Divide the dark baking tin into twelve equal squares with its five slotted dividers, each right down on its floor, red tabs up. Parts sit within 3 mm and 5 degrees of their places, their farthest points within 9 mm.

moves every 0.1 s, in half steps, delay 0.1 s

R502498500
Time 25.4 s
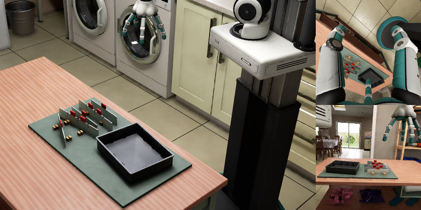C533 R493720726500600500548500412158t500410647i585472647m553573647r447573647l415472647e558587692

B504497500
B513489500
B521482500
B523480501
B516486501
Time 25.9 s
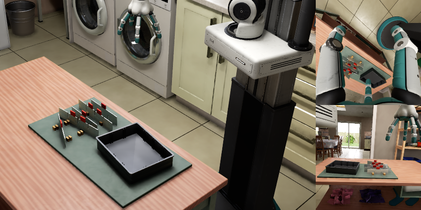C533 R485719727500600500548500412158t500410647i585472647m553573647r447573647l415472647e552586694

hold
hold
hold
hold
hold
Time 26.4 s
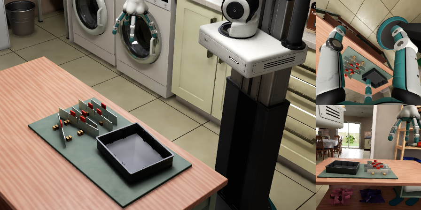C533 R482719728500600500548500412158t500410647i585472647m553573647r447573647l415472647e548586694

hold
hold
R502498499
hold
hold
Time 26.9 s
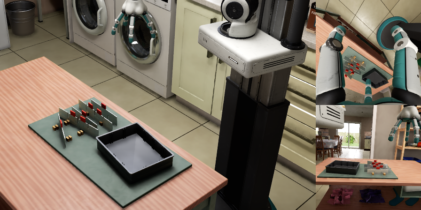C533 R481719728500600500548500412158t500410647i585472647m553573647r447573647l415472647e547587695

Ri502500499l498500499
Ri509497496l491497496
Ri513496493l487496493
Ri516495490l484495490
Ri513496492l487496492
Ri512496491l488496491
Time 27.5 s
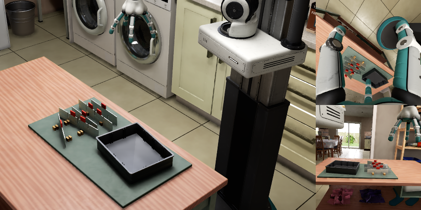C533 R481719728500600500548500412158t500410647i597469641m553573647r447573647l403469641e547587695

Ri509497493l491497493
Ri508497494l492497494
hold
R500500498t500503500m498497500r502497500
R497500495500502500500t500507500m496494500r504494500
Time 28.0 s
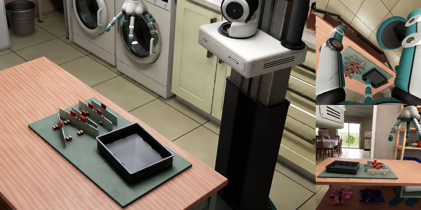C533 R481719728500600500548500412158t500410647i612464630m553573647r447573647l388464630e547587695

R488500483500508500500t500510500m494492500r506492500
R474502463500514500500t500510500m494492500r506492500
R461506443500518500500t500509500m494492500r506492500
R447508425500520500500t500507500m494492500r506492500
R437510414500522500500t500505500m494491500r506491500
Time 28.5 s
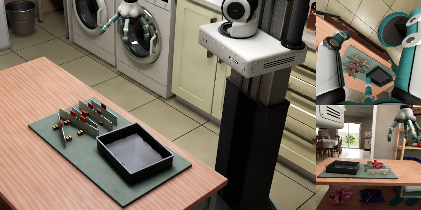C533 R476720721500600500540500408137t500423647i612463629m545562647r455562647l388463629e544588693

R434510409500522502500t500505500m494491500r506491500
R434510409500522502500t500506500m494491500r506491500
R436510410500522502500t500507500m493491500r507491500
R436510410500522502500t500508500m493491500r507491500
R436510410498522501500t500508500m493491500r507491500
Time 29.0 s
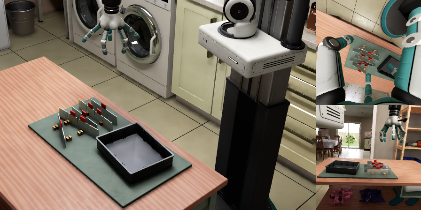C533 R458724697500600501520501402109t500433647i612463629m536549647r464549647l388463629e533593685

R436510412498522501500t500509500m493491500r507491500
R437510414500522502500t500508500m493491500r507491500
R445508422500522500500t500508500m493490500r507490500
R454506437498520500500t500509500m493490500r507490500
R470504457498514501500t500510500m493490500r507490500
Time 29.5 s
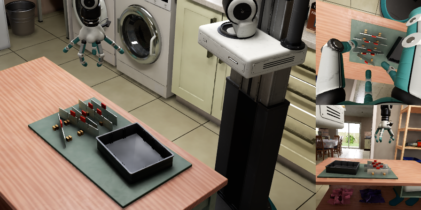C533 R441727673501600501499501400078t500446647i612463629m525535647r475535647l388463629e521601675

R485500478500508502500t500511500m493490500r507490500
R496498491500504502500t500511499
Rt500511499m496495499r504495499
Rt500511499m497496499r503496499
Rt500511500
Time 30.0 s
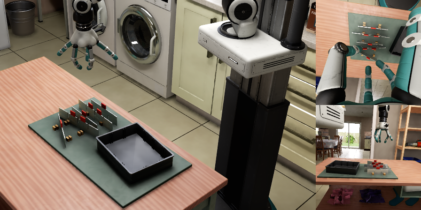C533 R436727666500600500492500400047t500462646i612463629m517523647r483523647l388463629e518604673

Rt500501500m498497499r502497499
Rt500508496i497501503m494491496r506491496l503501503
R502498500t500501500i501500500m500500501r500500501l499500500
Rt500502501m501502501r499502501
Rt500500502m503504502r497504502
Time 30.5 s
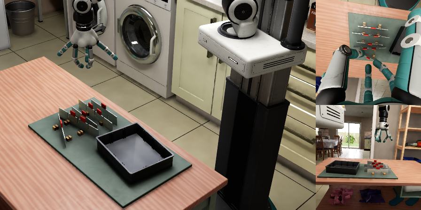C533 R436727667500600500492500400028t500473644i612464630m512516645r488516645l388464630e518604673

Rt500501500m500500499r500500499
Rt500510495i498500501m494492495r506492495l502500501
R503496503t500501500i501500499m501501500r499501500l499500499
Rt500501500m500500501r500499500
Rt500505499i501500499m498497499r502497499l499500499
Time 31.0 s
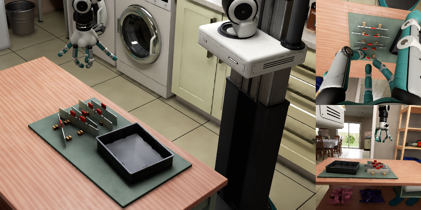C533 R436727667500600500492500400024t500478644i609464633m511516644r489516644l391464633e518604673

Rt500512494i497501503m494491495r506491495l503501503
Rt500497502i504499496m502503501r498504502l496499496
R502500500500502500500i504499496l496499496
R500502500500504500500i505498495l495498495
R498508500500506500500
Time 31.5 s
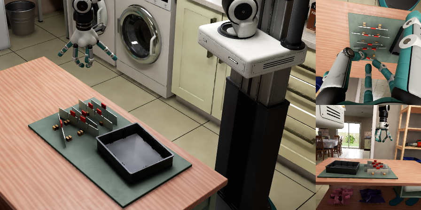C533 R436727667500600500491500400026t500478645i610464631m512517645r488517645l390464631e518604673

R493524496500514500500
R485542494500522502500
R476562490500528502500
R468576488501532502500
R466584487501532502500
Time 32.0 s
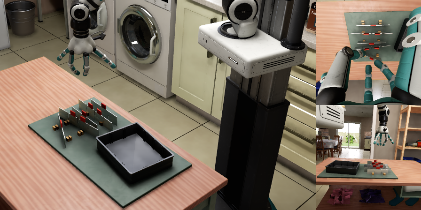C533 R432736665500600500476500403034t500475647i613463629m514520646r486520647l387463629e513611672

R466584487500532502500
R468584488500532502500
R468580488501532502500
R474566489501530502500
R482550491499526504500
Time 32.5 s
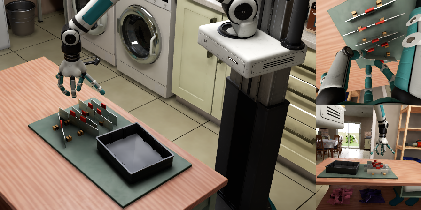C533 R423759662499600501448501415034t500475647i613463629m514520646r486520647l387463629e501630669

R489530495499518504500
R496512499500510502500
R500502500
hold
hold
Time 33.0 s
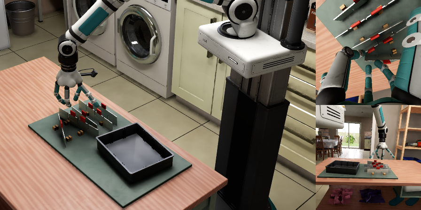C533 R419767660498600502436500423034t500475647i613463629m514520646r486520647l387463629e498638668

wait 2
R505510497t500504500m499498501r502497500
R510524494t500505500m498497501r503496500
R513536491t500505500m497496500r503496500
R511540490t500505500m497495500r503496500
R508538494t500505500m497495500r503496500
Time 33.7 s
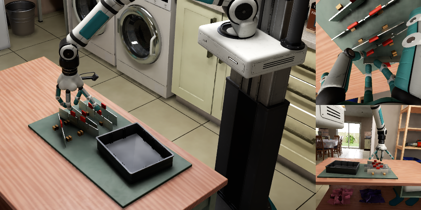C533 R421772659498600501436500423026t500479647i613463629m513518647r488517647l387463629e497641667

R505532497t500505500m497496500r503495500
R504520499t500505500m496495500r503495500
R504512501t500505500m496495500r503495500
Rt500505500m496495500r503495500
Rt500505499m496495499r504495499
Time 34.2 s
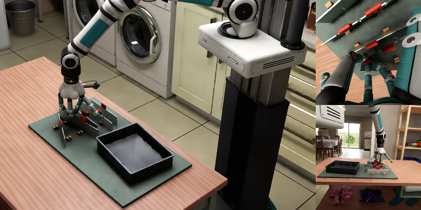C533 R422780658498600502436500423011t500487647i613463629m508511647r492511647l387463629e496646666

Rt500505500m495494501r504495500
Rt500502499m496495500
Rt500511493i497501503m493490492r507491493l503501503
Rt500521484i494502505m487483483r513484485l506502505
Rt500527479i494502505m484480479r516480480l506502505
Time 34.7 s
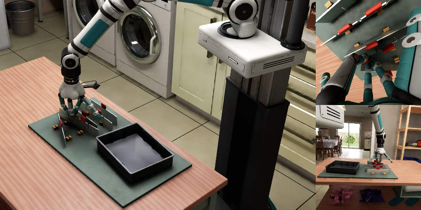C533 R422780658498600501436500423004t500489647i612463629m506507649r493507649l388463629e496646666

R500496500i494502505l506502505
R502488500t500525482i494502505m484479481l506502505
R502476500i494502505l506502505
R502450500t500524482i494502504l506502504
R502426500i494502504l506502504
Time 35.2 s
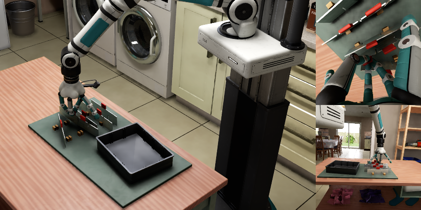C533 R422778658498600502436500423002t500492646i603466637m506507647r494507647l397466637e496644666

R502414499i493502504l507502504
R507420498i493502504l507502504
R517442488500504498500
R532468473500506498500i495502503r514479483l505502503
R552488455498508500500
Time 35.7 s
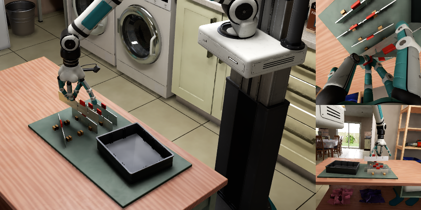C533 R423759657498600502435500424002t500492646i594469643m506507647r494507647l406469643e501630666

R570494441498510500500
R581496432498510500500
R584498428496508499500
R584498428497508497500
R582498428499510498500
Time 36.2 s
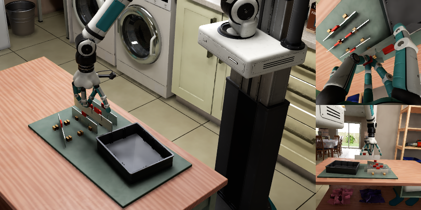C533 R441758641498600500429499430002t500492646i591471645m505508647r494507647l409471645e508619658

R582498428498510500500
R584498428496510499500
R584500430496510499500
R581504432497510497500
R570508441497510497500
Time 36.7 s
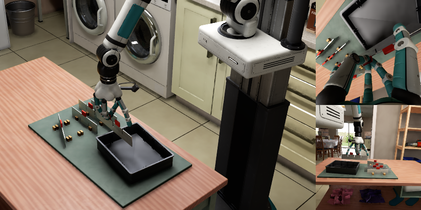C533 R463758621499600499423498437002t500492646i591471645m505508647r494507647l409471645e518612647

R557514453496508499500i499500500m484478480l501500500
R536512472498506500500
R517506488
R507502498
hold
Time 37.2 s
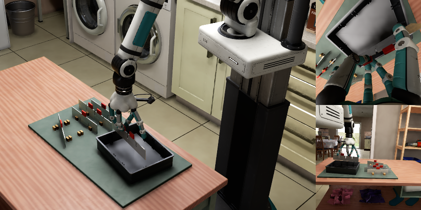C533 R476761610499600498419498442002t500492646i589471645m505507647r494507647l411471645e522612640

R501498502498500500500
hold
hold
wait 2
R499496504
hold
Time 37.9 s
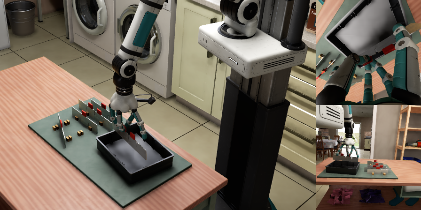C533 R476762610499600497419498442002t500492646i589471645m505507647r494507647l411471645e522612640

R499498504
hold
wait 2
Rr513479483l489497493
Rl488496493
Rl487496492
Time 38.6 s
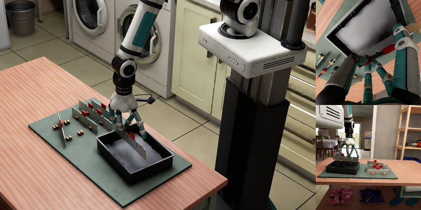C533 R476762610499600497419498442002t500492646i589471645m505507647r494507647l409470644e522612640

Rl488496492
Rl491497492
Rl493498493
Rl495498495
hold
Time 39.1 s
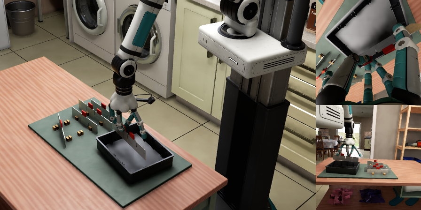C533 R476762610499600497419498442002t500492646i589471645m505508647r494507647l392465632e522612640

hold
R501500502495498503500
R501506502493496504500
R499510504495496505500
R499514504497498503500
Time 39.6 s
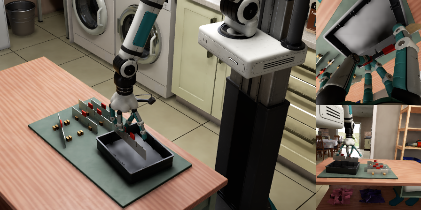C533 R476762610498600494420495441002t500492646i589471645m505508647r494507647l388463629e522612641

R501520502498500501500
R501522502
R499516504
R499510506
R499508504501500502500
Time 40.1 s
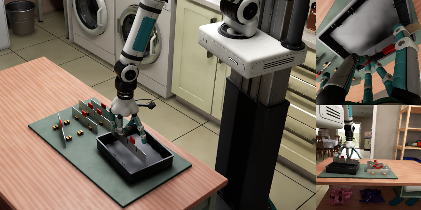C533 R476768610497600493420493440002t500492646i589471645m505507647r494507647l388463629e519615640

R501512502503500503500
R502518500503500503500
R502522500
R502524500501500502500
R501524502
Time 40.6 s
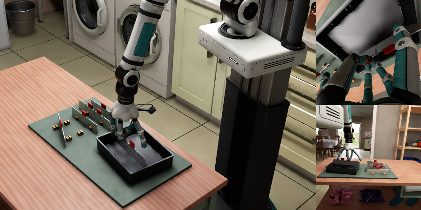C533 R476772610495600495420493440002t500492646i589471645m505508647r494507647l388463629e518618638

R501524504502500500500
R501520504
R501518502
R501514502
R501508504
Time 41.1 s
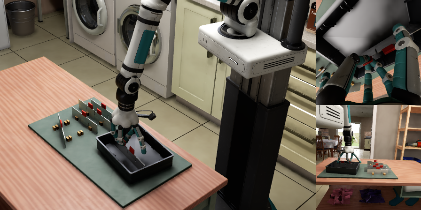C533 R476778609494600496420493440002t500492646i589471645m505508647r494507647l388463629e516623635

hold
hold
Rt500513492m491488491r507489492
R501496502t500499500m501500500r499500500
Rr499500500
Rm501500500r499500500
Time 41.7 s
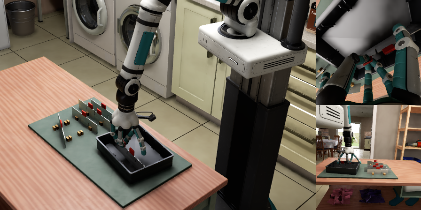C533 R476779610494600496420493440005t500490646i589471645m506509648r493508648l388463629e516624635

Rt500500499m501500499r499500499
Rt500499499m501500499r499500499
Rt500495500i502500499m503503499r497503499
R501494502t500490500i512496493m505508498r495507499
R501476504t500488501i513496492m507510499r494510500
R501456504t500489501i513496492m506509500r495509500l500500501
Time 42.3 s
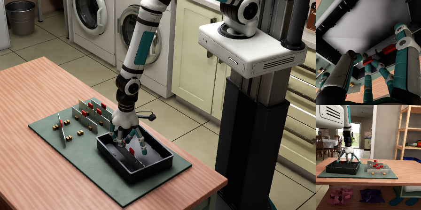C533 R476779610494600496420493440018t500482646i596469642m510514646r489513646l388463629e516624635

R499444506t500494501i511496492l499500500
R495442513t500498500i509497493
R481460532500498498500i508497494
R468480554502496499500
R454494575502496499500
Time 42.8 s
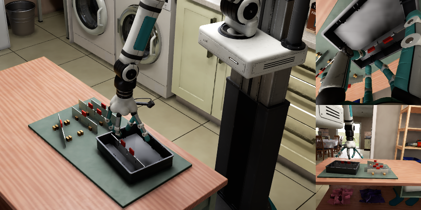C533 R473767614494600496421493439034t500475646i611464631m515521647r485520646l387463629e519615640

R449498588502496499500
R445500595502498499500
R443498597502498499500
R443498597502496499500
R445498595504496499500
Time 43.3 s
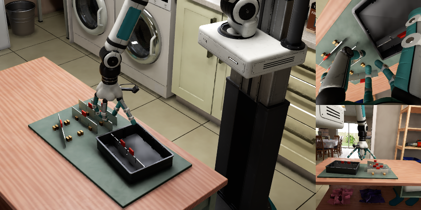C533 R459766638496600498423496437035t500475646i612463630m515521647r485520646l387463629e512616654

R445498595504496499500
R443498595
R443500595502498499500
R446502592504496499500
R453502579
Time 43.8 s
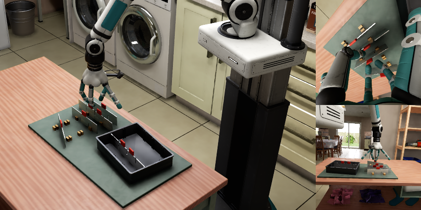C533 R443767664498600500425499434035t500475646i612463630m515521647r485520646l387463629e506621668

R463504563502498500500
R478502540502498500500
R491500518
R499498506
R500498502
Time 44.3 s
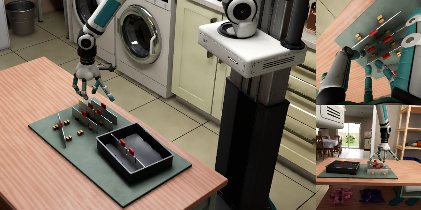C533 R436768676498600502426500433035t500475646i612463630m515521647r485520646l387463629e502626676

hold
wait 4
R504498499
hold
hold
hold
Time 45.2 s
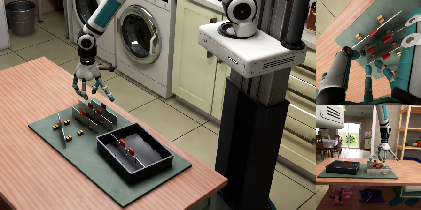C533 R436768675498600502426500433035t500475646i612463630m515521647r485520646l387463629e502626676

R505510495t500503500m498497500r502497500
R508522492t500505500m497496500r503496500
R511534490500500498500m497496500
R511540490t500505500m497495500r503496500
R510540494t500505500m497495500r503496500
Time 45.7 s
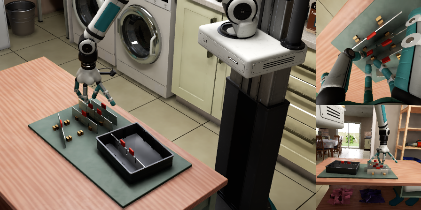C533 R437773674499600502426501433026t500480646i612463630m513517647r488517647l387463629e501629675

R505532497m497495500r503496500
R504520499t500505500m496495500r503496500
R502510500t500505500m496495500r503496500
Rt500505500m496495499r503496500
Rt500505500m496495499r503495500
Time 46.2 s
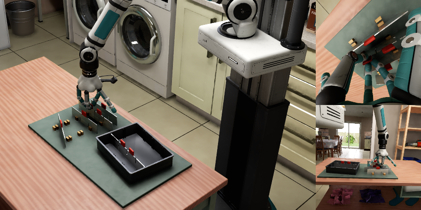C533 R438780673499600502426501433011t500487647i612463630m508510647r492511647l387463629e499634674

R502498500t500505500m496495500r503495500
Rt500500499m499499500r504495500
Rt500505497m496495496r505495497
Rt500516490i496501503m491488490r510488490l505501504
Rt500525483i494502505m485481484r514482483l506502505
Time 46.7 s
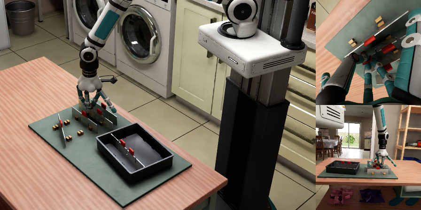C533 R438780673499600502426501433004t500489647i612463630m507508647r494507648l387463629e499635674

R502496500t500527480i494502505m484480481r515480481l506502505
R502488500i494502505m484479482l506502505
R502476500t500525481i494502505l506502505
R502450500i494502504l506502504
R502426500i494502504l506502504
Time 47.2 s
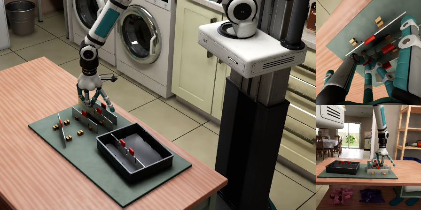C533 R438777673499600502426500433002t500491646i603466637m506507647r494507647l396466637e499633674

R502414499i494502504m485479481l506502504
R505420495i493502504l507502504
R516442485i493502504l507502504
R530468470498502500500i494502503l507502504
R548486448498504500500i495502503l506502503
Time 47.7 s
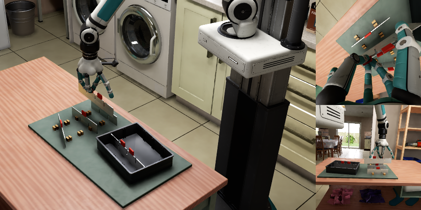C533 R440759671498600502426500433002t500491646i593469643m506507647r494507647l406469643e506619674

R563494431498504500500
R573498422498504500500
R576498418496506499500
R579498417
R578498419498504500500
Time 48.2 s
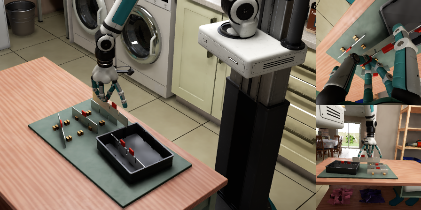C533 R458758651499600500423499436002t500491646i589471645m506507647r494507647l411471645e513611664

R578498419496504499500
R576498418497504497500
R576500418497506497500m484479481r515481483
R573502422
R565504432496504499500
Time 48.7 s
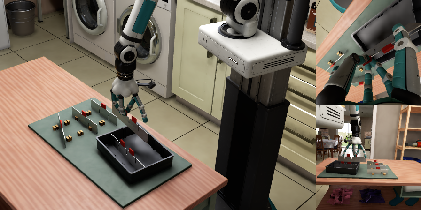C533 R478758629499600499420499440002t500491646i589471645m505507647r494507647l411471645e522606651

R553506447496504499500
R533506467
R516504485
R507500498
hold
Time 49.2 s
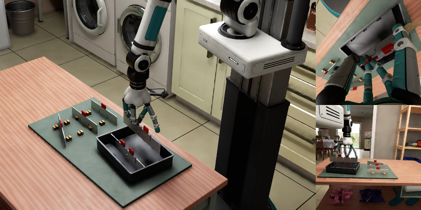C533 R488760618499600497419498441002t500491646i589471645m505507647r494507647l411471645e526606643

R501496502498502500500
hold
hold
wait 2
R499498504
R499498506
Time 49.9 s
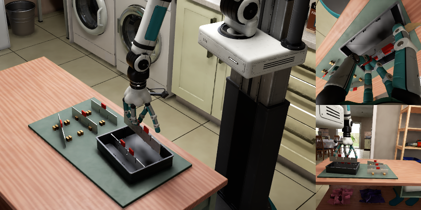C533 R488760618500600497418498442002t500491646i589471645m505507647r494507647l411471645e526605643

hold
hold
hold
Rm484479480r515482483l488496493
Rl487496492
Rl487496492
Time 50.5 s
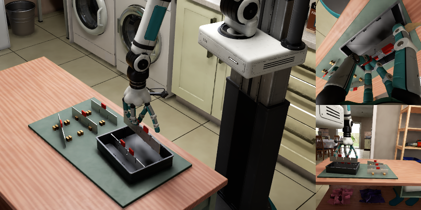C533 R488760618500600497418498442002t500491646i589471645m505507647r494507647l406469642e526606644

Rl489497492
Rl489497491
hold
hold
Rl498499498
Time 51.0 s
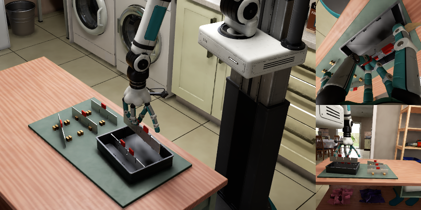C533 R488760618500600497418498442002t500491646i589471645m505507647r494507647l390464630e526606644

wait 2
R500516502497500497500
R499532504494500492500
R499536504
R500526502
R501516504
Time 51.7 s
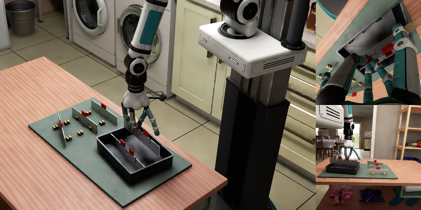C533 R488766618503600494418499442002t500491646i589471645m505507647r494507647l389464630e522610643

R499508506
R499508504501500502500
R502512500
R502518500501500502500
R502522500501500502500
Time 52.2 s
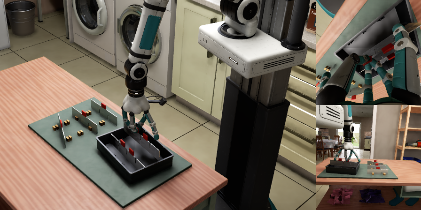C533 R488770618502600495418499442002t500491646i589471645m505507647r494507647l389464630e520613641

R502524500503500503500
R501524502
R499524504
R501522504
R501516502
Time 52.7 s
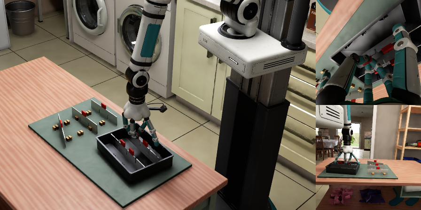C533 R488777618501600497418499442002t500491646i589471645m506507647r494507647l389464630e518618638

R501512502
R500506502
hold
hold
R501500504t500513491m491489491r508490492
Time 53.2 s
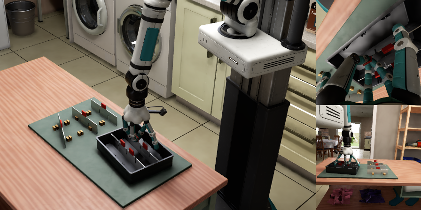C533 R488779618500600497418499442002t500491646i589471645m505507647r494507647l389464630e516621638

Rt500499500m501500500r499500500
Rm501500500r499500500
Rm501500500r499500500
R501498502t500500499m501500499r499500499
R501498502t500499499m501501499r499501499
R501498502t500496499i502500499m503504499r497504499
R501494502t500491500i512496493m505508499r495508499
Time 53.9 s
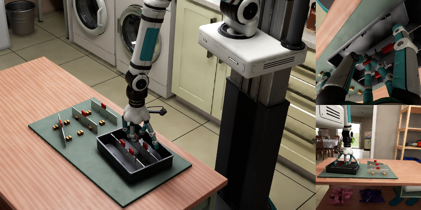C533 R488780618501600497418499442007t500488646i589471645m508509647r492509647l389464630e516621638

R501476502t500488501i513496492m506510500r494509500l500500501
R500456502t500489501i513496492m506509501r495509501l498499499
R497444503500502500500t500494501i512496491
R490442508i510496491
R470460513500504500500i507497493m500501500r499501500
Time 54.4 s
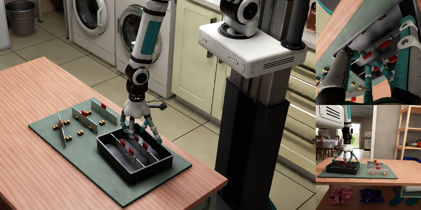C533 R488772618500600497418499443033t500475647i605466636m514520647r486520647l387463629e520614640

R448480518500508500500i505498496
R428494525502510499500
R414498532502510500500
R407500534502508500500
R407498534500508500500
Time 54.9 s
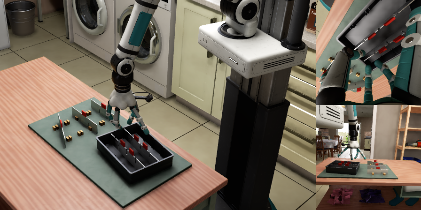C533 R472767623501600498414499448035t500474647i613463629m515521647r485520647l387463629e516614646

R407498534500510500500
R407498532502510500500
R407498532501510502500
R407498532501510502500
R407498534501510502500
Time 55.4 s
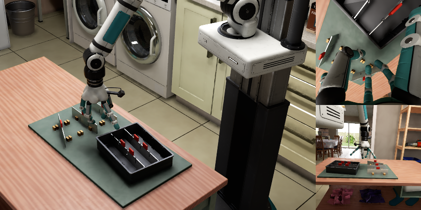C533 R447767632501600499410500456035t500474647i613463629m515521647r485520647l387463629e507624653

R407498532502510500500
R407500532500510500500
R410502531500510502500
R423502528501508502500
R438502524501508502500
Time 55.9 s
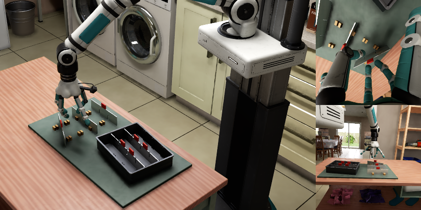C533 R421767640501600499406501465035t500474647i613463629m515521647r485521647l387463629e499640658

R464500513
R484500506500504502500
R493498502
hold
hold
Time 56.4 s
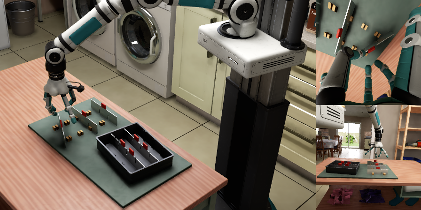C533 R411768643500600500405500469035t500474647i613463629m515521647r485521647l387463629e496649660

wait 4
R502498499
hold
hold
R504498501
hold
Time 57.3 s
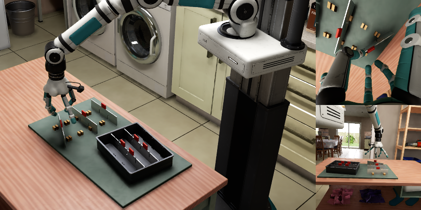C533 R411768643500600500405500469035t500474647i613463629m515521647r485521647l387463629e496649660

Rt500503500m499498500r501498500
R503508497t500506500m497495500r503496500
R504522491r503496500
R507534489t500506500m497495500r503496500
R505538489t500506500m497495500r503496500
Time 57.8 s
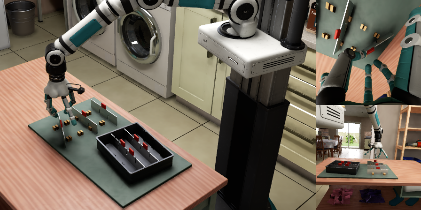C533 R412770642500600500405500469027t500479647i613463629m513517647r487518647l387463629e496651660

R504538493500502500500t500506500m497495500r503496500
R503532497t500506500m496495500r504495500
R504522499500500500500t500506499m496495499r504495499
R502510499t500506499m496495499r504495499
Rt500506500m496495500r503495500
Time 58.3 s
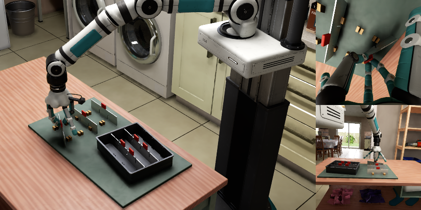C533 R412779640500600500405500470010t500488647i613463629m508511647r491512647l387463629e495659658

Rt500499500m499500500r503496500
Rt500505497m497496497r503496497l501500501
Rt500516489i497501503m491488490r508489491l504502504
Rt500525482i494502505m486482484r513483484l506502505
R501498502t500526480i494502505m485480482r514481483l506502505
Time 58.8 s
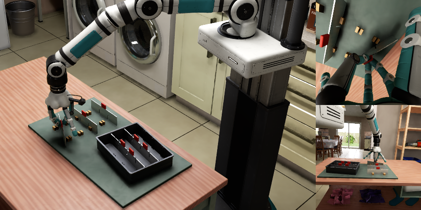C533 R412780640500600500405500470004t500491647i612463630m506508647r493508647l388463630e495659658

Ri494502505m486480483l506502505
R502496500i494502505l506502505
R502488500i494502505l506502505
R502476500i494502504r513482484l506502504
R502450500i495502504l506502504
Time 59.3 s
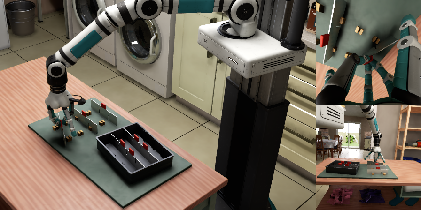C533 R412779640500600500405500470002t500492646i603466638m506508646r494508646l397467637e495659658

R504426501l507502504
R504414501i496502502l507502504
R506420500500504500500i501500500r513482485l506502503
R518442492500512500500l505502502
R537468483502522499500
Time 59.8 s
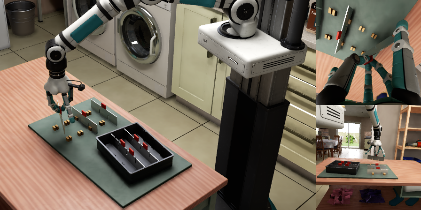C533 R413762640500600500404500471002t500492646i596469643m506508646r494508646l407470643e497644659

R560486468502530499500i503499498l503501501
R577494457502534500500
R590498453502536500500
R595498452502538500500
R595498450500538500500
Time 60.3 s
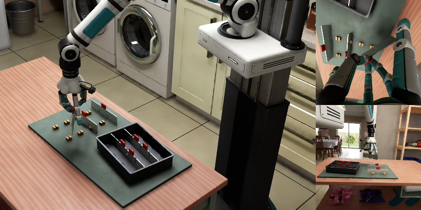C533 R429758631500600502400500498002t500492646i599468641m506508646r494508646l411471645e504629653

R595498450500538498500
R595498452500538498500
R595496452502538500500
R595496452502538500500
R595498450500538498500
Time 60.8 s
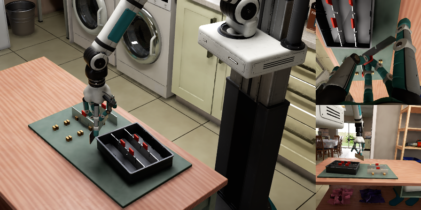C533 R455758617500600503406499533002t500492646i599468641m506508646r494508646l411471645e515618645

R595500452500538498500
R593498451500538500500
R593498451500538500500
R592500453500538500500
R580504460502536499500
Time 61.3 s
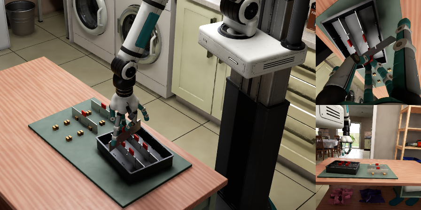C533 R480758603501600504423498564002t500492646i599468641m506508646r494508646l411471645e526611636

R564506469502534499500m486480483r513483486
R540506481500524500500
R518502492498514500500
R506500500
hold
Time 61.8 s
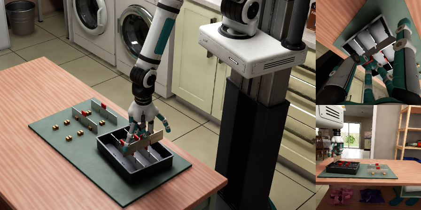C533 R495760595502600505441497581002t500492646i599468641m506508646r494508646l411471645e532610630

hold
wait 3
R499496504
hold
R499498504
hold
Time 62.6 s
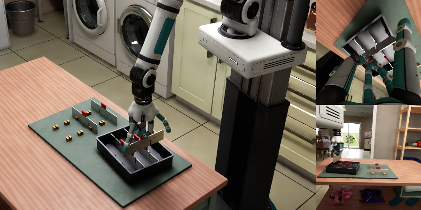C533 R495760596503600505442498581002t500492646i599468641m506508646r494508646l411471645e532610630

hold
Ri505498496m485480482l493498496
Rl486496492
Ri505498496l486495491
Ri506498496l487495491
Rl489496491
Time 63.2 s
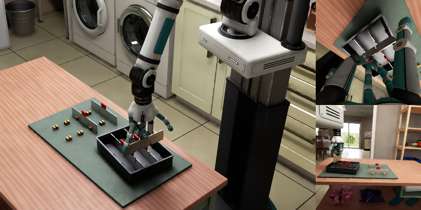C533 R494760596503600505442498581002t500492646i601467639m506508646r494508646l400468639e532610630

Ri505498496
Ri505499495l495499496
Ri505499495
hold
hold
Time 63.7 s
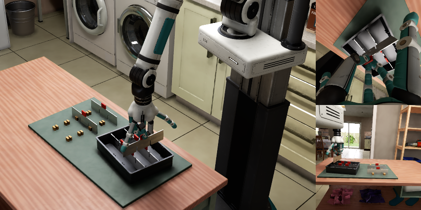C533 R494760596503600505442498581002t500492646i607465635m506508646r494508646l389464630e532610630

R501512502500502500500
R500528500
R500532500499502498500
R500526502
R500516502
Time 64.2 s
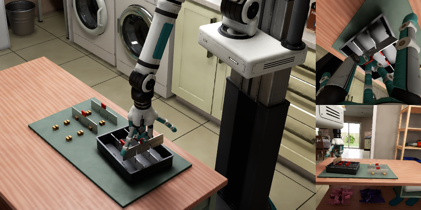C533 R494765595504600504443498582002t500492646i606466635m506508646r494508646l388464629e529614628

R498510501499500504500
R500508502497500505500
R503512503
R505518505497500503500
R505522505497500503500
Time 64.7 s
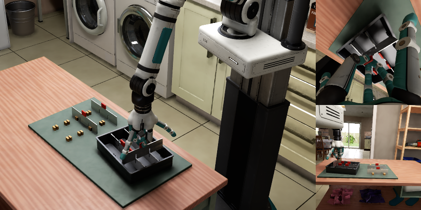C533 R494769595502600503443499582002t500492646i606466635m506508646r494508646l388464629e528616627

R505524505497500503500
R503524505497500503500
R501524504
R501522502
R501518502
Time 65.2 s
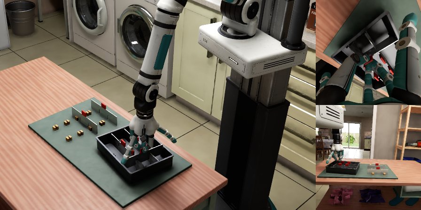C533 R495776596499600501443499582002t500492646i606466635m506508646r494508646l388464629e526620625

R501512502
R501506502
hold
hold
R501498502t500513492i503499498m492489492r507491494
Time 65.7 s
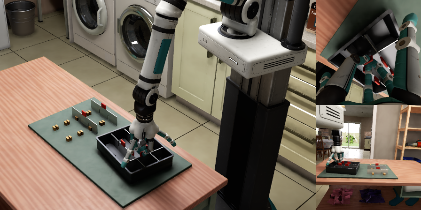C533 R495779596499600501443499582002t500492645i606466635m506508646r494508646l388464629e525623624

R501496502t500501500i501500500m501500500r499500500
Rt500499500
Rm501500499r499500499
Rt500500499m501500499r499500499
Rt500500499r499501499
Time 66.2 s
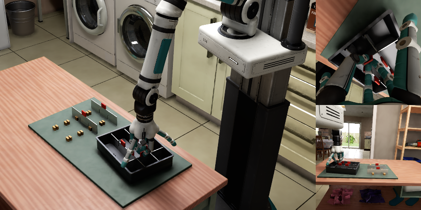C533 R495779596499600501443499582007t500490646i606466635m507510646r493510646l388464629e525623624

Rt500495499m502504500r498504500
R500492502t500490500i504498496m505507500r495508500l499500500
R500476502t500487500i505498496m507510500r494509500
R499458504t500490501i504498497r494507501
R500444506500502500500i504499497
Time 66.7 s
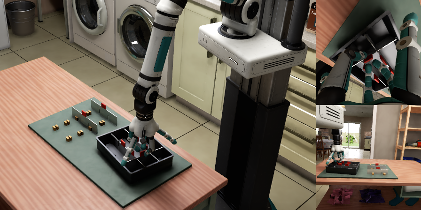C533 R495776595499600501443499582026t500479646i608465634m512517646r488517646l387464629e526621625

R497440512500508500500i504499496
R487458526500518500500t500499500
R479482544500528500500r500501500
R470494561500534500500
R463498571500536500500
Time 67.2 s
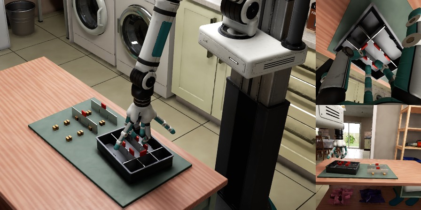C533 R491766602499600501457499590034t500475646i612464629m515520646r485520647l387464629e528613631

R461498575500536500500
R460498577500538500500
R462498577500538500500l500499500
R462500577500536500500
R460498577500536500500
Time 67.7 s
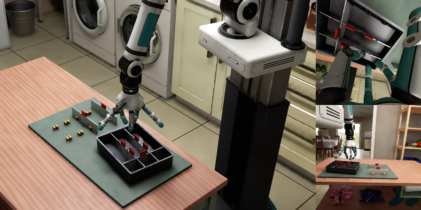C533 R481766622500600501490499600034t500475646i613464629m515520646r485521647l387463629e521611642

R460498577500538500500
R462498577500538500500
R462500577500536500500
R460498577500536500500
R460498577502536500500
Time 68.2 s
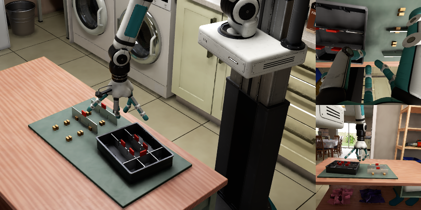C533 R470766642500600500525500597034t500475646i613464629m515520646r485521647l387463629e515612655

R462498577501538502500
R462498575500538502500
R462500575500536500500
R463504573500536500500
R467506564500536500500
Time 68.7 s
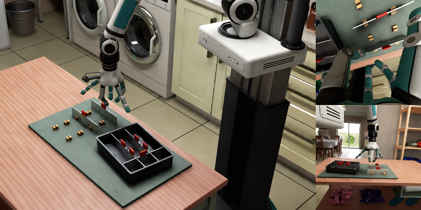C533 R459766663500600500557500582034t500475646i613464629m515520646r485521647l387463629e510615668

R475504551502532500500
R484502531502522500500
R494500515500512500500
R499498506
hold
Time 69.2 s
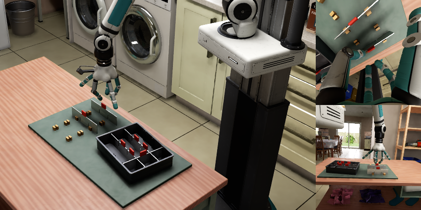C533 R454767672501600500573500568034t500475646i613464629m515521646r485521647l387463629e507618674

R502500500
hold
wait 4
R502498499
hold
hold
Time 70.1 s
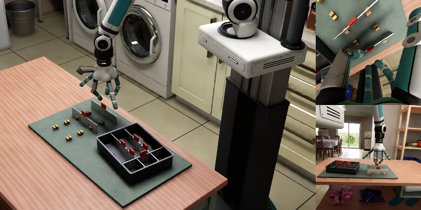C533 R454767672501600500573500569034t500475646i613464629m515521646r485521647l387463629e507618674

hold
R499510504500502502500t500503500m499498500r502497500
R496522507t500505500m498497500r503496500
R493534511r503496500
R491540510t500505500m497497500r503495499
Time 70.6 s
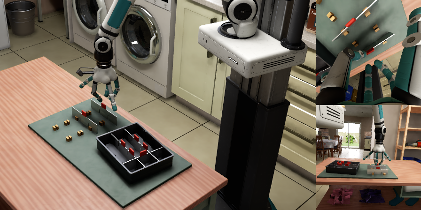C533 R453771673500600500573500568029t500478646i613464629m514519646r487518647l387463629e506620675

R494540507t500505500m497497500r503495499
R499532504t500505500m498497500r503496500
R502520500t500505500m498496500r503497500
R502510500t500505500m498496500r503497500
Rt500505500m497496500r503496500
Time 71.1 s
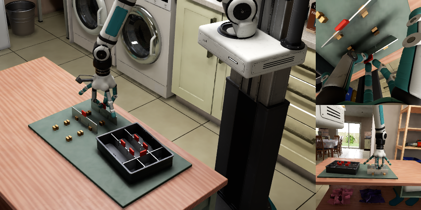C533 R452780674500600500573500568016t500486647i613464629m511514646r491512647l387463629e502627675

Rt500505500m497496500r503496500
R502498500t500505500m497496500r503496500
Rm497496500r502497500
Rt500500499m497496500r500499500
Rt500506497m497496498r503495497
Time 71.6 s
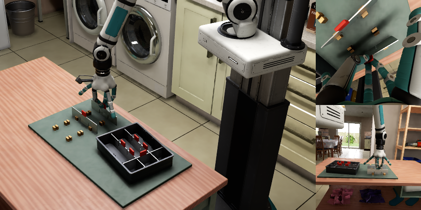C533 R452780674500600500573500568006t500491648i613464629m508510648r493510648l387463629e501628675

Rt500516489i496501504m492489491r509487490l502501502
R502498500t500526482i494502505m487483485r514481484l505502505
R502490500t500527480m486481483r516479482l507503506
R502476500i494502505l507502506
R502450500i494502505r515479482l506502505
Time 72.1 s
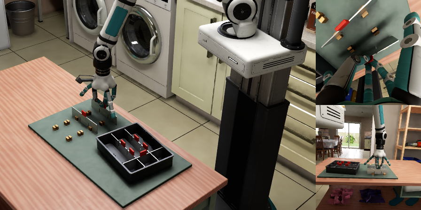C533 R452779674500600500573500568002t500493646i607466634m506509646r494508647l393465634e502627675

R502428500i494502505l506502505
R502416500i494502504
R505420497500496500500i493502504
R507442487500488498500
R515468475500478498500t500525481i494502504
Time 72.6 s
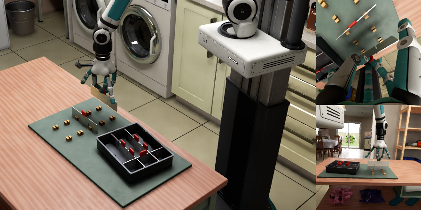C533 R452760674499600500572501570002t500493646i598469641m506509646r495508647l399467640e509614676

R523488458500468498500i493502503
R530496446500464498500
R533498436500462498500
R536498433500462500500i498500501r514479482l501500500
R538498433500462500500
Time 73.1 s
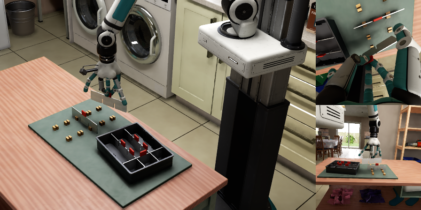C533 R459758660501600501547499588002t500493646i590471644m506509646r495508647l400467640e513610669

R537498435500460498500
R535496435500460498500l504502502
R536498433500462498500l506502503
R536498433500462498500
R537498435499462498500l506502503
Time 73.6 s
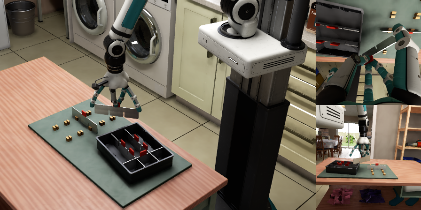C533 R468758642502600502512497599002t500493646i589471645m506509646r494508647l405469642e517608658

R537498435499462498500
R535498435500462498500
R535498435500462500500
R535498435498462500500
R535500435499462498500
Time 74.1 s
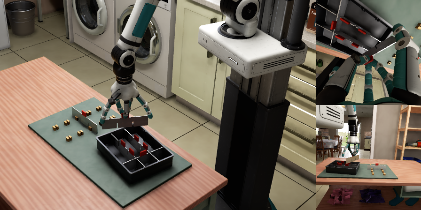C533 R478758623502600503476497597002t500493646i589471645m506509646r494508647l410471645e522608647

R535500437500462498500
R530504446500464498500
R525506459500466498500
R515504475499476498500
R507502487498486500500
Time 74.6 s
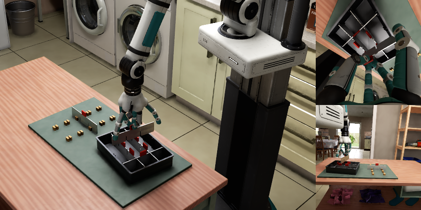C533 R485759609502600505446497584002t500493646i589471645m506509646r494508647l410471645e526609638

hold
R501498502
hold
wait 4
R499498504
hold
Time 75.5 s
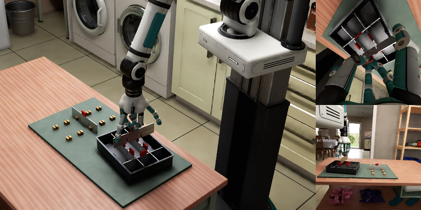C533 R486760607502600504443498582002t500493646i589471645m506509646r494508647l410471645e527610637

R501498504
hold
Rt499525482r514478482l501500501
Ri511497493l489497493
Ri513496492l488496493
Ri513496492l489496493
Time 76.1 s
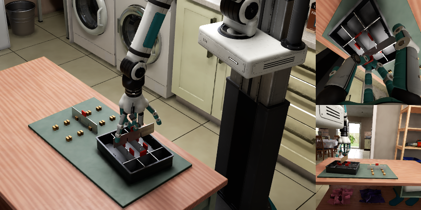C533 R486760608502600504443498582002t500493646i591470644m506509646r494508647l408470644e527610637

Ri513496491l489496492
Ri511497491l491497493
Rl492498493
Rl495498495
Ri502499498
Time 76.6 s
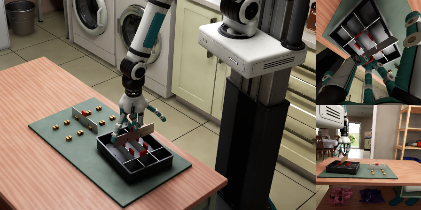C533 R486760608502600504443498582002t500493646i609465631m506509646r494508647l392465632e527610637

hold
hold
R500512502500498498500
R500528500501496494500
R501532502
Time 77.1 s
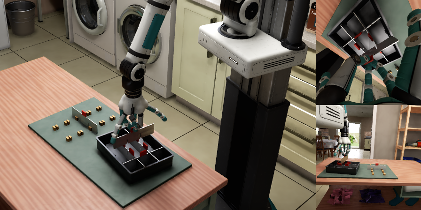C533 R486762608503600505442498581002t500493646i610464630m506509646r494508647l389463629e526610636

R500526502
R500516502
R500510502
R500508502497500503500
R501512502497500505500
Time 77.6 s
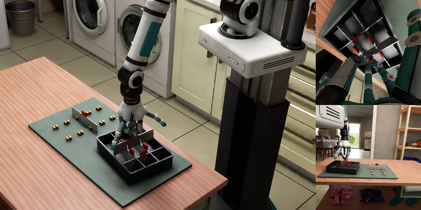C533 R485768607504600505441498581002t500493646i610464630m506509646r494508647l389463629e523616634

R505518505497500505500
R505522505497500503500
R505524505497500503500
R503524503
R503524503
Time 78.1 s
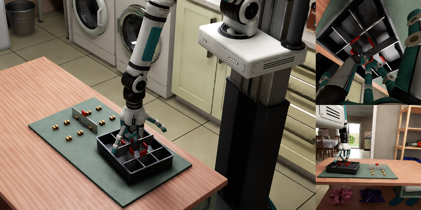C533 R486774608501600502441498581002t500493646i610464630m506509646r494508647l389463629e521618633

R501522502
R500516502
R501512502
hold
R500500502
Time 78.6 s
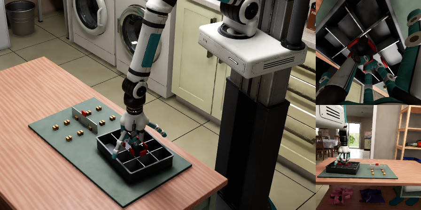C533 R486779608501600502441498581002t500493646i610464630m506509646r494508647l389463629e519623631

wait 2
R501498504t500519487m490486488r511483487
R501496504t500507496m497495496r503494496
R501496502t500499500i500501500m501500500r499500500
Ri501500500m501500500r499500500
Ri500499500m501500500r499500500
Rt500500499i500499500m501500499r499500499
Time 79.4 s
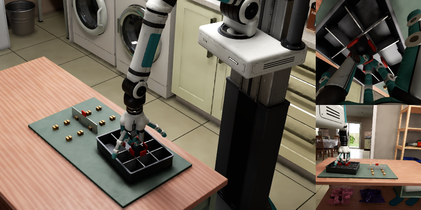C533 R486779608500600502441498581006t500490647i611464630m507510647r493510647l389463629e519623631

Rt500498499i499500500m501502499r499502499
R501494502t500492499i501500500m503506499r496505499
R501476502t500487499m506509500r494508499l499500500
R499456504t500488500m507509501r493509500l500500501
R499444506500504500500t500492501i501500500l500500501
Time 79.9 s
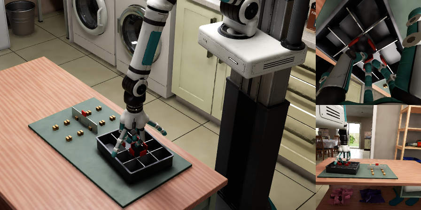C533 R486776608500600502441498581023t500480646i612463629m512516646r489515646l388463629e520621632

R496442509500508500500m502503501l499500500
R485460517500518500500
R472482528500528500500
R462494538500534500500i501500499
R455496546498538501500
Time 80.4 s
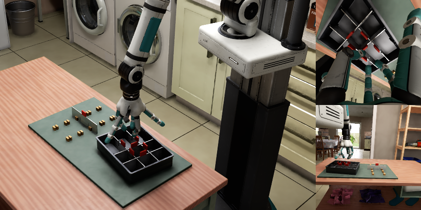C533 R482766612501600502455498589034t500475647i611464631m515521647r485520646l388463630e522613637

R452498550498538501500
R450498551500538500500i502499498
R450498549500538500500
R450500549500538502500
R450498549500536502500
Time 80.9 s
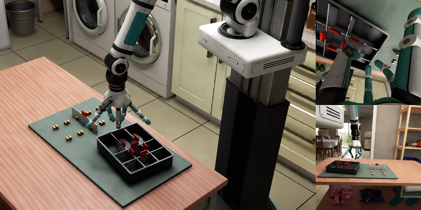C533 R468766625501600501489499599034t500475647i612463630m515521647r485520646l388463630e516615646

R450498549500536500500
R452498550500538500500
R452498550501538502500
R452498550501538502500
R452498550500538502500
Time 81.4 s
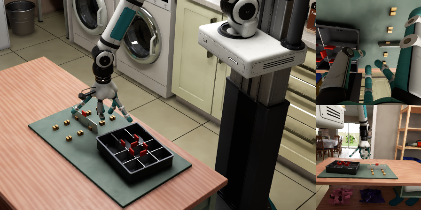C533 R455766638501600501525499597034t500475647i613463629m515521647r485520646l388463630e510618654

R450500549500536500500
R450498549500536500500
R450500549500538502500
R453502548500538502500
R461506542500536502500
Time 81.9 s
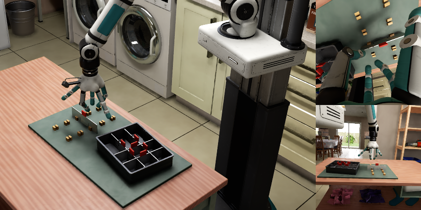C533 R441766651500600500557500582034t500475647i613463629m515521647r485520646l388463630e505624662

R469506533500532502500
R481502520500522500500
R492500508500512500500
R499500504
R501498502501502502500
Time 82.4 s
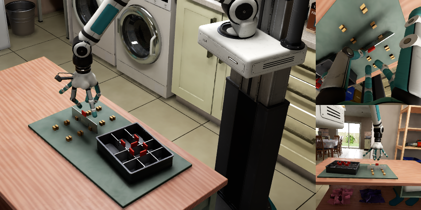C533 R435767657500600500573500568034t500475647i613463629m515521647r485520646l388463630e502628666

R501498502
R502498500500500500500
hold
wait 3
R502498499
hold
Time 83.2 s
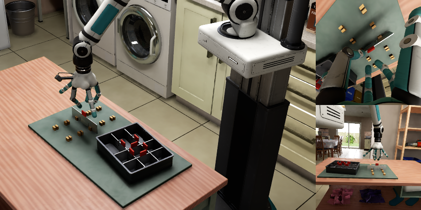C533 R435767657500600500573500568034t500475647i613463629m515521647r485520646l388463630e502628666

hold
hold
R499510506t500504500m498497500r502498501
R496522509t500506500m497495500r503497501
R493534511m497495500r503496500
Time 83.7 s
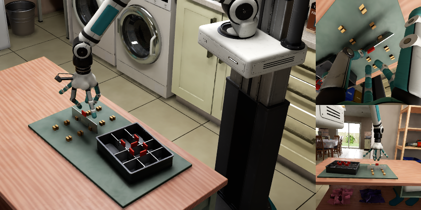C533 R434769657500600500573500568032t500477647i613463629m514520647r486520647l388463630e502629666

R493540511t500506500m497495500r504495500
R496540507t500506500m496495500r504495500
R499532504t500506500m496495500r503495500
R500520500t500506499m496495499r504495499
R502510500t500506499m496495499r504495499
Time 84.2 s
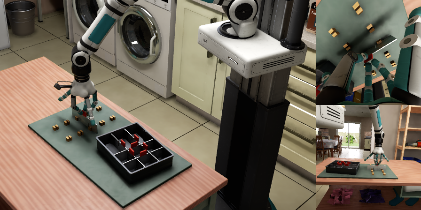C533 R433779659500600500573500568014t500486647i613463629m509512647r491513647l388463630e498637667

R502502500t500505500m496495500r504495500
Rt500504500m497496500r503496500
Rt500499500m500500499r504495499
Rt500506496i499500500m496494496r504495496l500500499
Rt500517489i497501503m490487490r509487490l502501502
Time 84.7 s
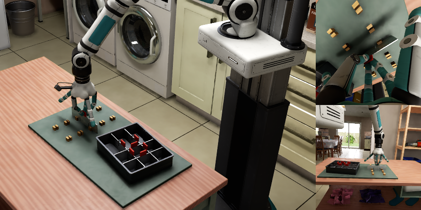C533 R433780659500600500573500568006t500489647i613463629m507509648r494509648l388463630e498638667

Rt500526482i494502505m485481484r513482484l505502504
Rt500526480i494502505m485480482r515481482l506502505
R502496500i493502505l506502505
R502488500t500525481i494502505r514481483l504501503
R502476500i494502504
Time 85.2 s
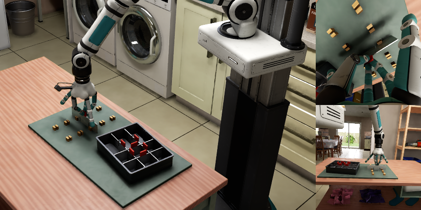C533 R433780659500600500573500568002t500492646i604466637m506508646r495508646l398467638e498638667

R502450500i494502504l502501501
R502426500
R500414500i495502503l502501501
R504420499500496500500i495502503l504501503
R510444492500488498500l505502503
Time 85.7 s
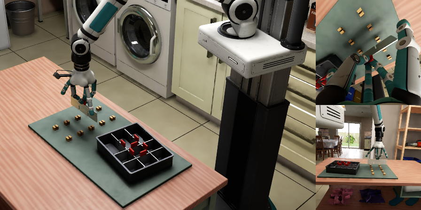C533 R433764659499600500573500568002t500492646i596469642m506508646r494508646l401468640e502628667

R518470486500478498500i497501502m485479482l504501502
R529488476500470498500l500500499
R537494468500464498500l501500500
R544498464500462498500l503501502
R547498462500460498500i501500499l505502503
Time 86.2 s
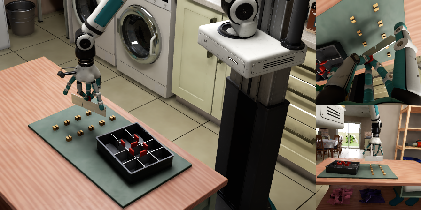C533 R440758653501600501553499584002t500492646i593470644m506508646r494508646l405469642e507620665

R547498460500460498500
R547498460500462498500i500500499r513481484l501500500
R547496462500462498500i498500501l501500500
R547498462499462498500i497501501l501500500
R545498462499462498500
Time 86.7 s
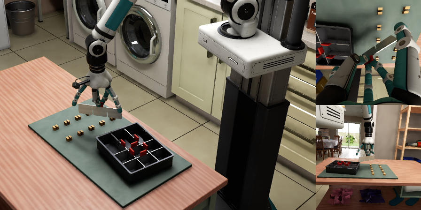C533 R452758642502600502519498598002t500492646i592470644m506508646r494508646l409471645e511615659

R547498462500462498500
R547498462500462498500
R545498460500462498500
R545498462500462498500
R547498462500462498500
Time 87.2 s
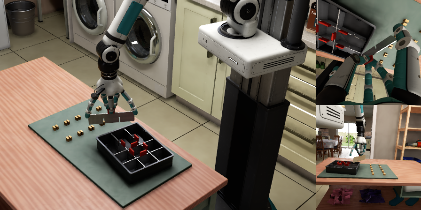C533 R464758631503600503484497599002t500492646i590471645m506508646r494508646l410471645e516612652

R547498462498460500500
R544500464498460500500
R538504470500464498500
R531506477500468498500
R520506485500476498500
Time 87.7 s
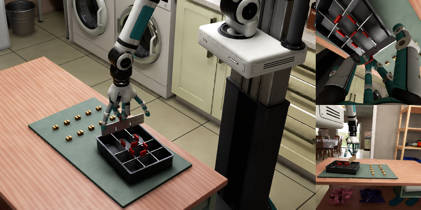C533 R475759621502600505450497587002t500492646i590471645m506508646r494508646l410471645e521610645

R510502492500486498500
R504500499
hold
hold
Ri499500500m485478481r513482485l501500500
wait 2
R499498504
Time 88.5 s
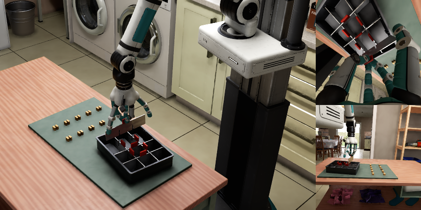C533 R477760620503600505442497582002t500492646i589471645m506508646r494508646l411471645e522610643

hold
R501498504
hold
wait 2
Ri513496492l487496493
Ri515495492l486496492
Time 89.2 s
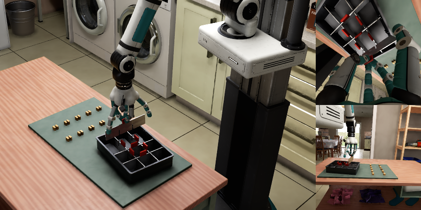C533 R477760620503600505442498582002t500492646i589471645m506508646r494508646l411471645e522610643

Ri514495491l487496492
Ri512496491l490497492
Ri509497492l491497492
Ri507498494l492497493
hold
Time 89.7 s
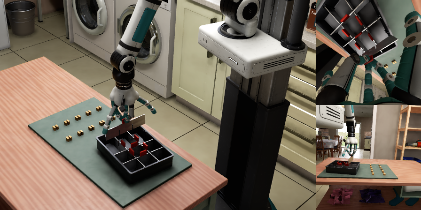C533 R477760620503600505442498582002t500492646i609464631m506508646r494508646l393465633e522610643

hold
hold
R501514504498500501500
R501528504
R501532502
R500526502
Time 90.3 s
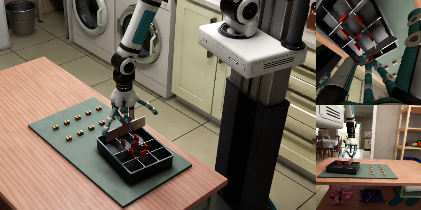C533 R477763620502600504443498582002t500492646i611464630m506508646r494508646l389464630e520612643

R500516502500500502500
R498508501497500503500
R500510500497500503500
R503514503497500503500
R503518503497500503500
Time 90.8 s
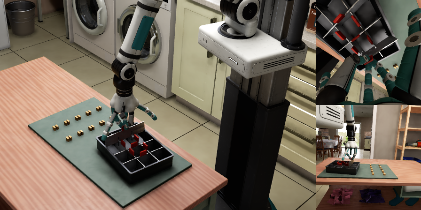C533 R477768620501600503443498582002t500492646i611464630m506508646r494508646l389464630e518615642

R503522505497500503500
R503524505497500503500
R503524505497500503500
R503522503
R503522503
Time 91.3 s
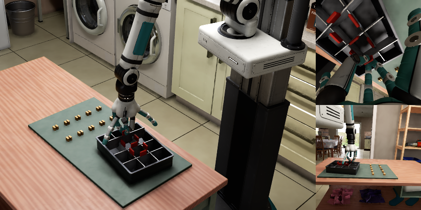C533 R477775620498600501443498582002t500492646i611464630m506508646r494508646l389464630e516619641

R501518502
R500512502
R501506502
R501500502
hold
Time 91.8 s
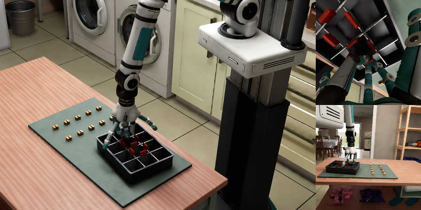C533 R477779620498600501443498582002t500492646i611464630m506508646r494508646l389464630e514623640

hold
Rt500513491m492488491r507490493
R501496502t500500501m501500500r499500500
Rt500499500
Rm501500500r499501500
Rt500500498m501500499
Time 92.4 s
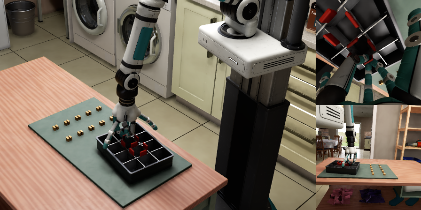C533 R478779620498600501443498582006t500490647i611464630m507509647r493509647l389464630e514622640

Rt500500499m501501499r499501499
R500498502t500496499m502504499r498504499
R500494502t500491499i501500500m505507499r495507499l499500500
R501478502t500488500m506509500r494509500
R501456502t500488501m507510501r493509501
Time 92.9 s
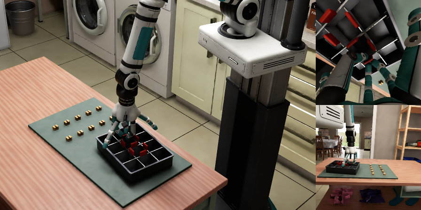C533 R477778620498600501443498582018t500483645i612464629m510514646r490514646l388463629e514622640

R501432504t500489501m506509501r493509501
R502414509t500489501m506509501r493509501
R502408517t500489500i501500500m507509500r493510500l499500500
R504410524t500489500m507510500r493510500
R507424529t500489500m507510500r493510500
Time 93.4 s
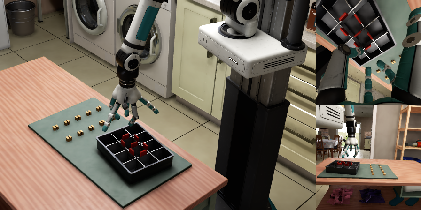C533 R478758622497600500443498582052t500465646i613463629m520527647r480527647l387463629e522608645

R505444528t500489500m507510500r493510500
R503468519t500489500m507510500r493510500
R501488511t500489500m507510500r493510500
R500498506t500490500m506509500r494509500
Rt500493500
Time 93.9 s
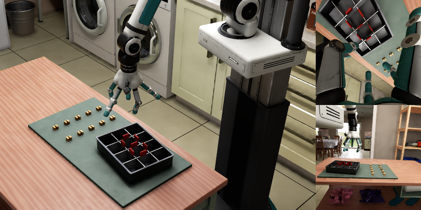C533 R479748627498600500443498582087t500448647i613464629m530542647r470542647l387464629e529599651

R501498502
hold
hold
hold
hold
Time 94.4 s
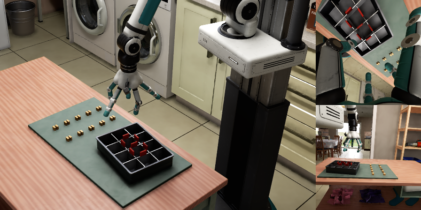C533 R479748627498600501443498582097t500443647i613464629m533546647r467546647l387464629e529599652

hold
hold
hold
hold
hold
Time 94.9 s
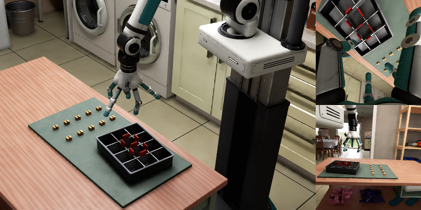C533 R479748627498600501443498582097t500443647i613464629m533546647r467546647l387464629e529599652

done
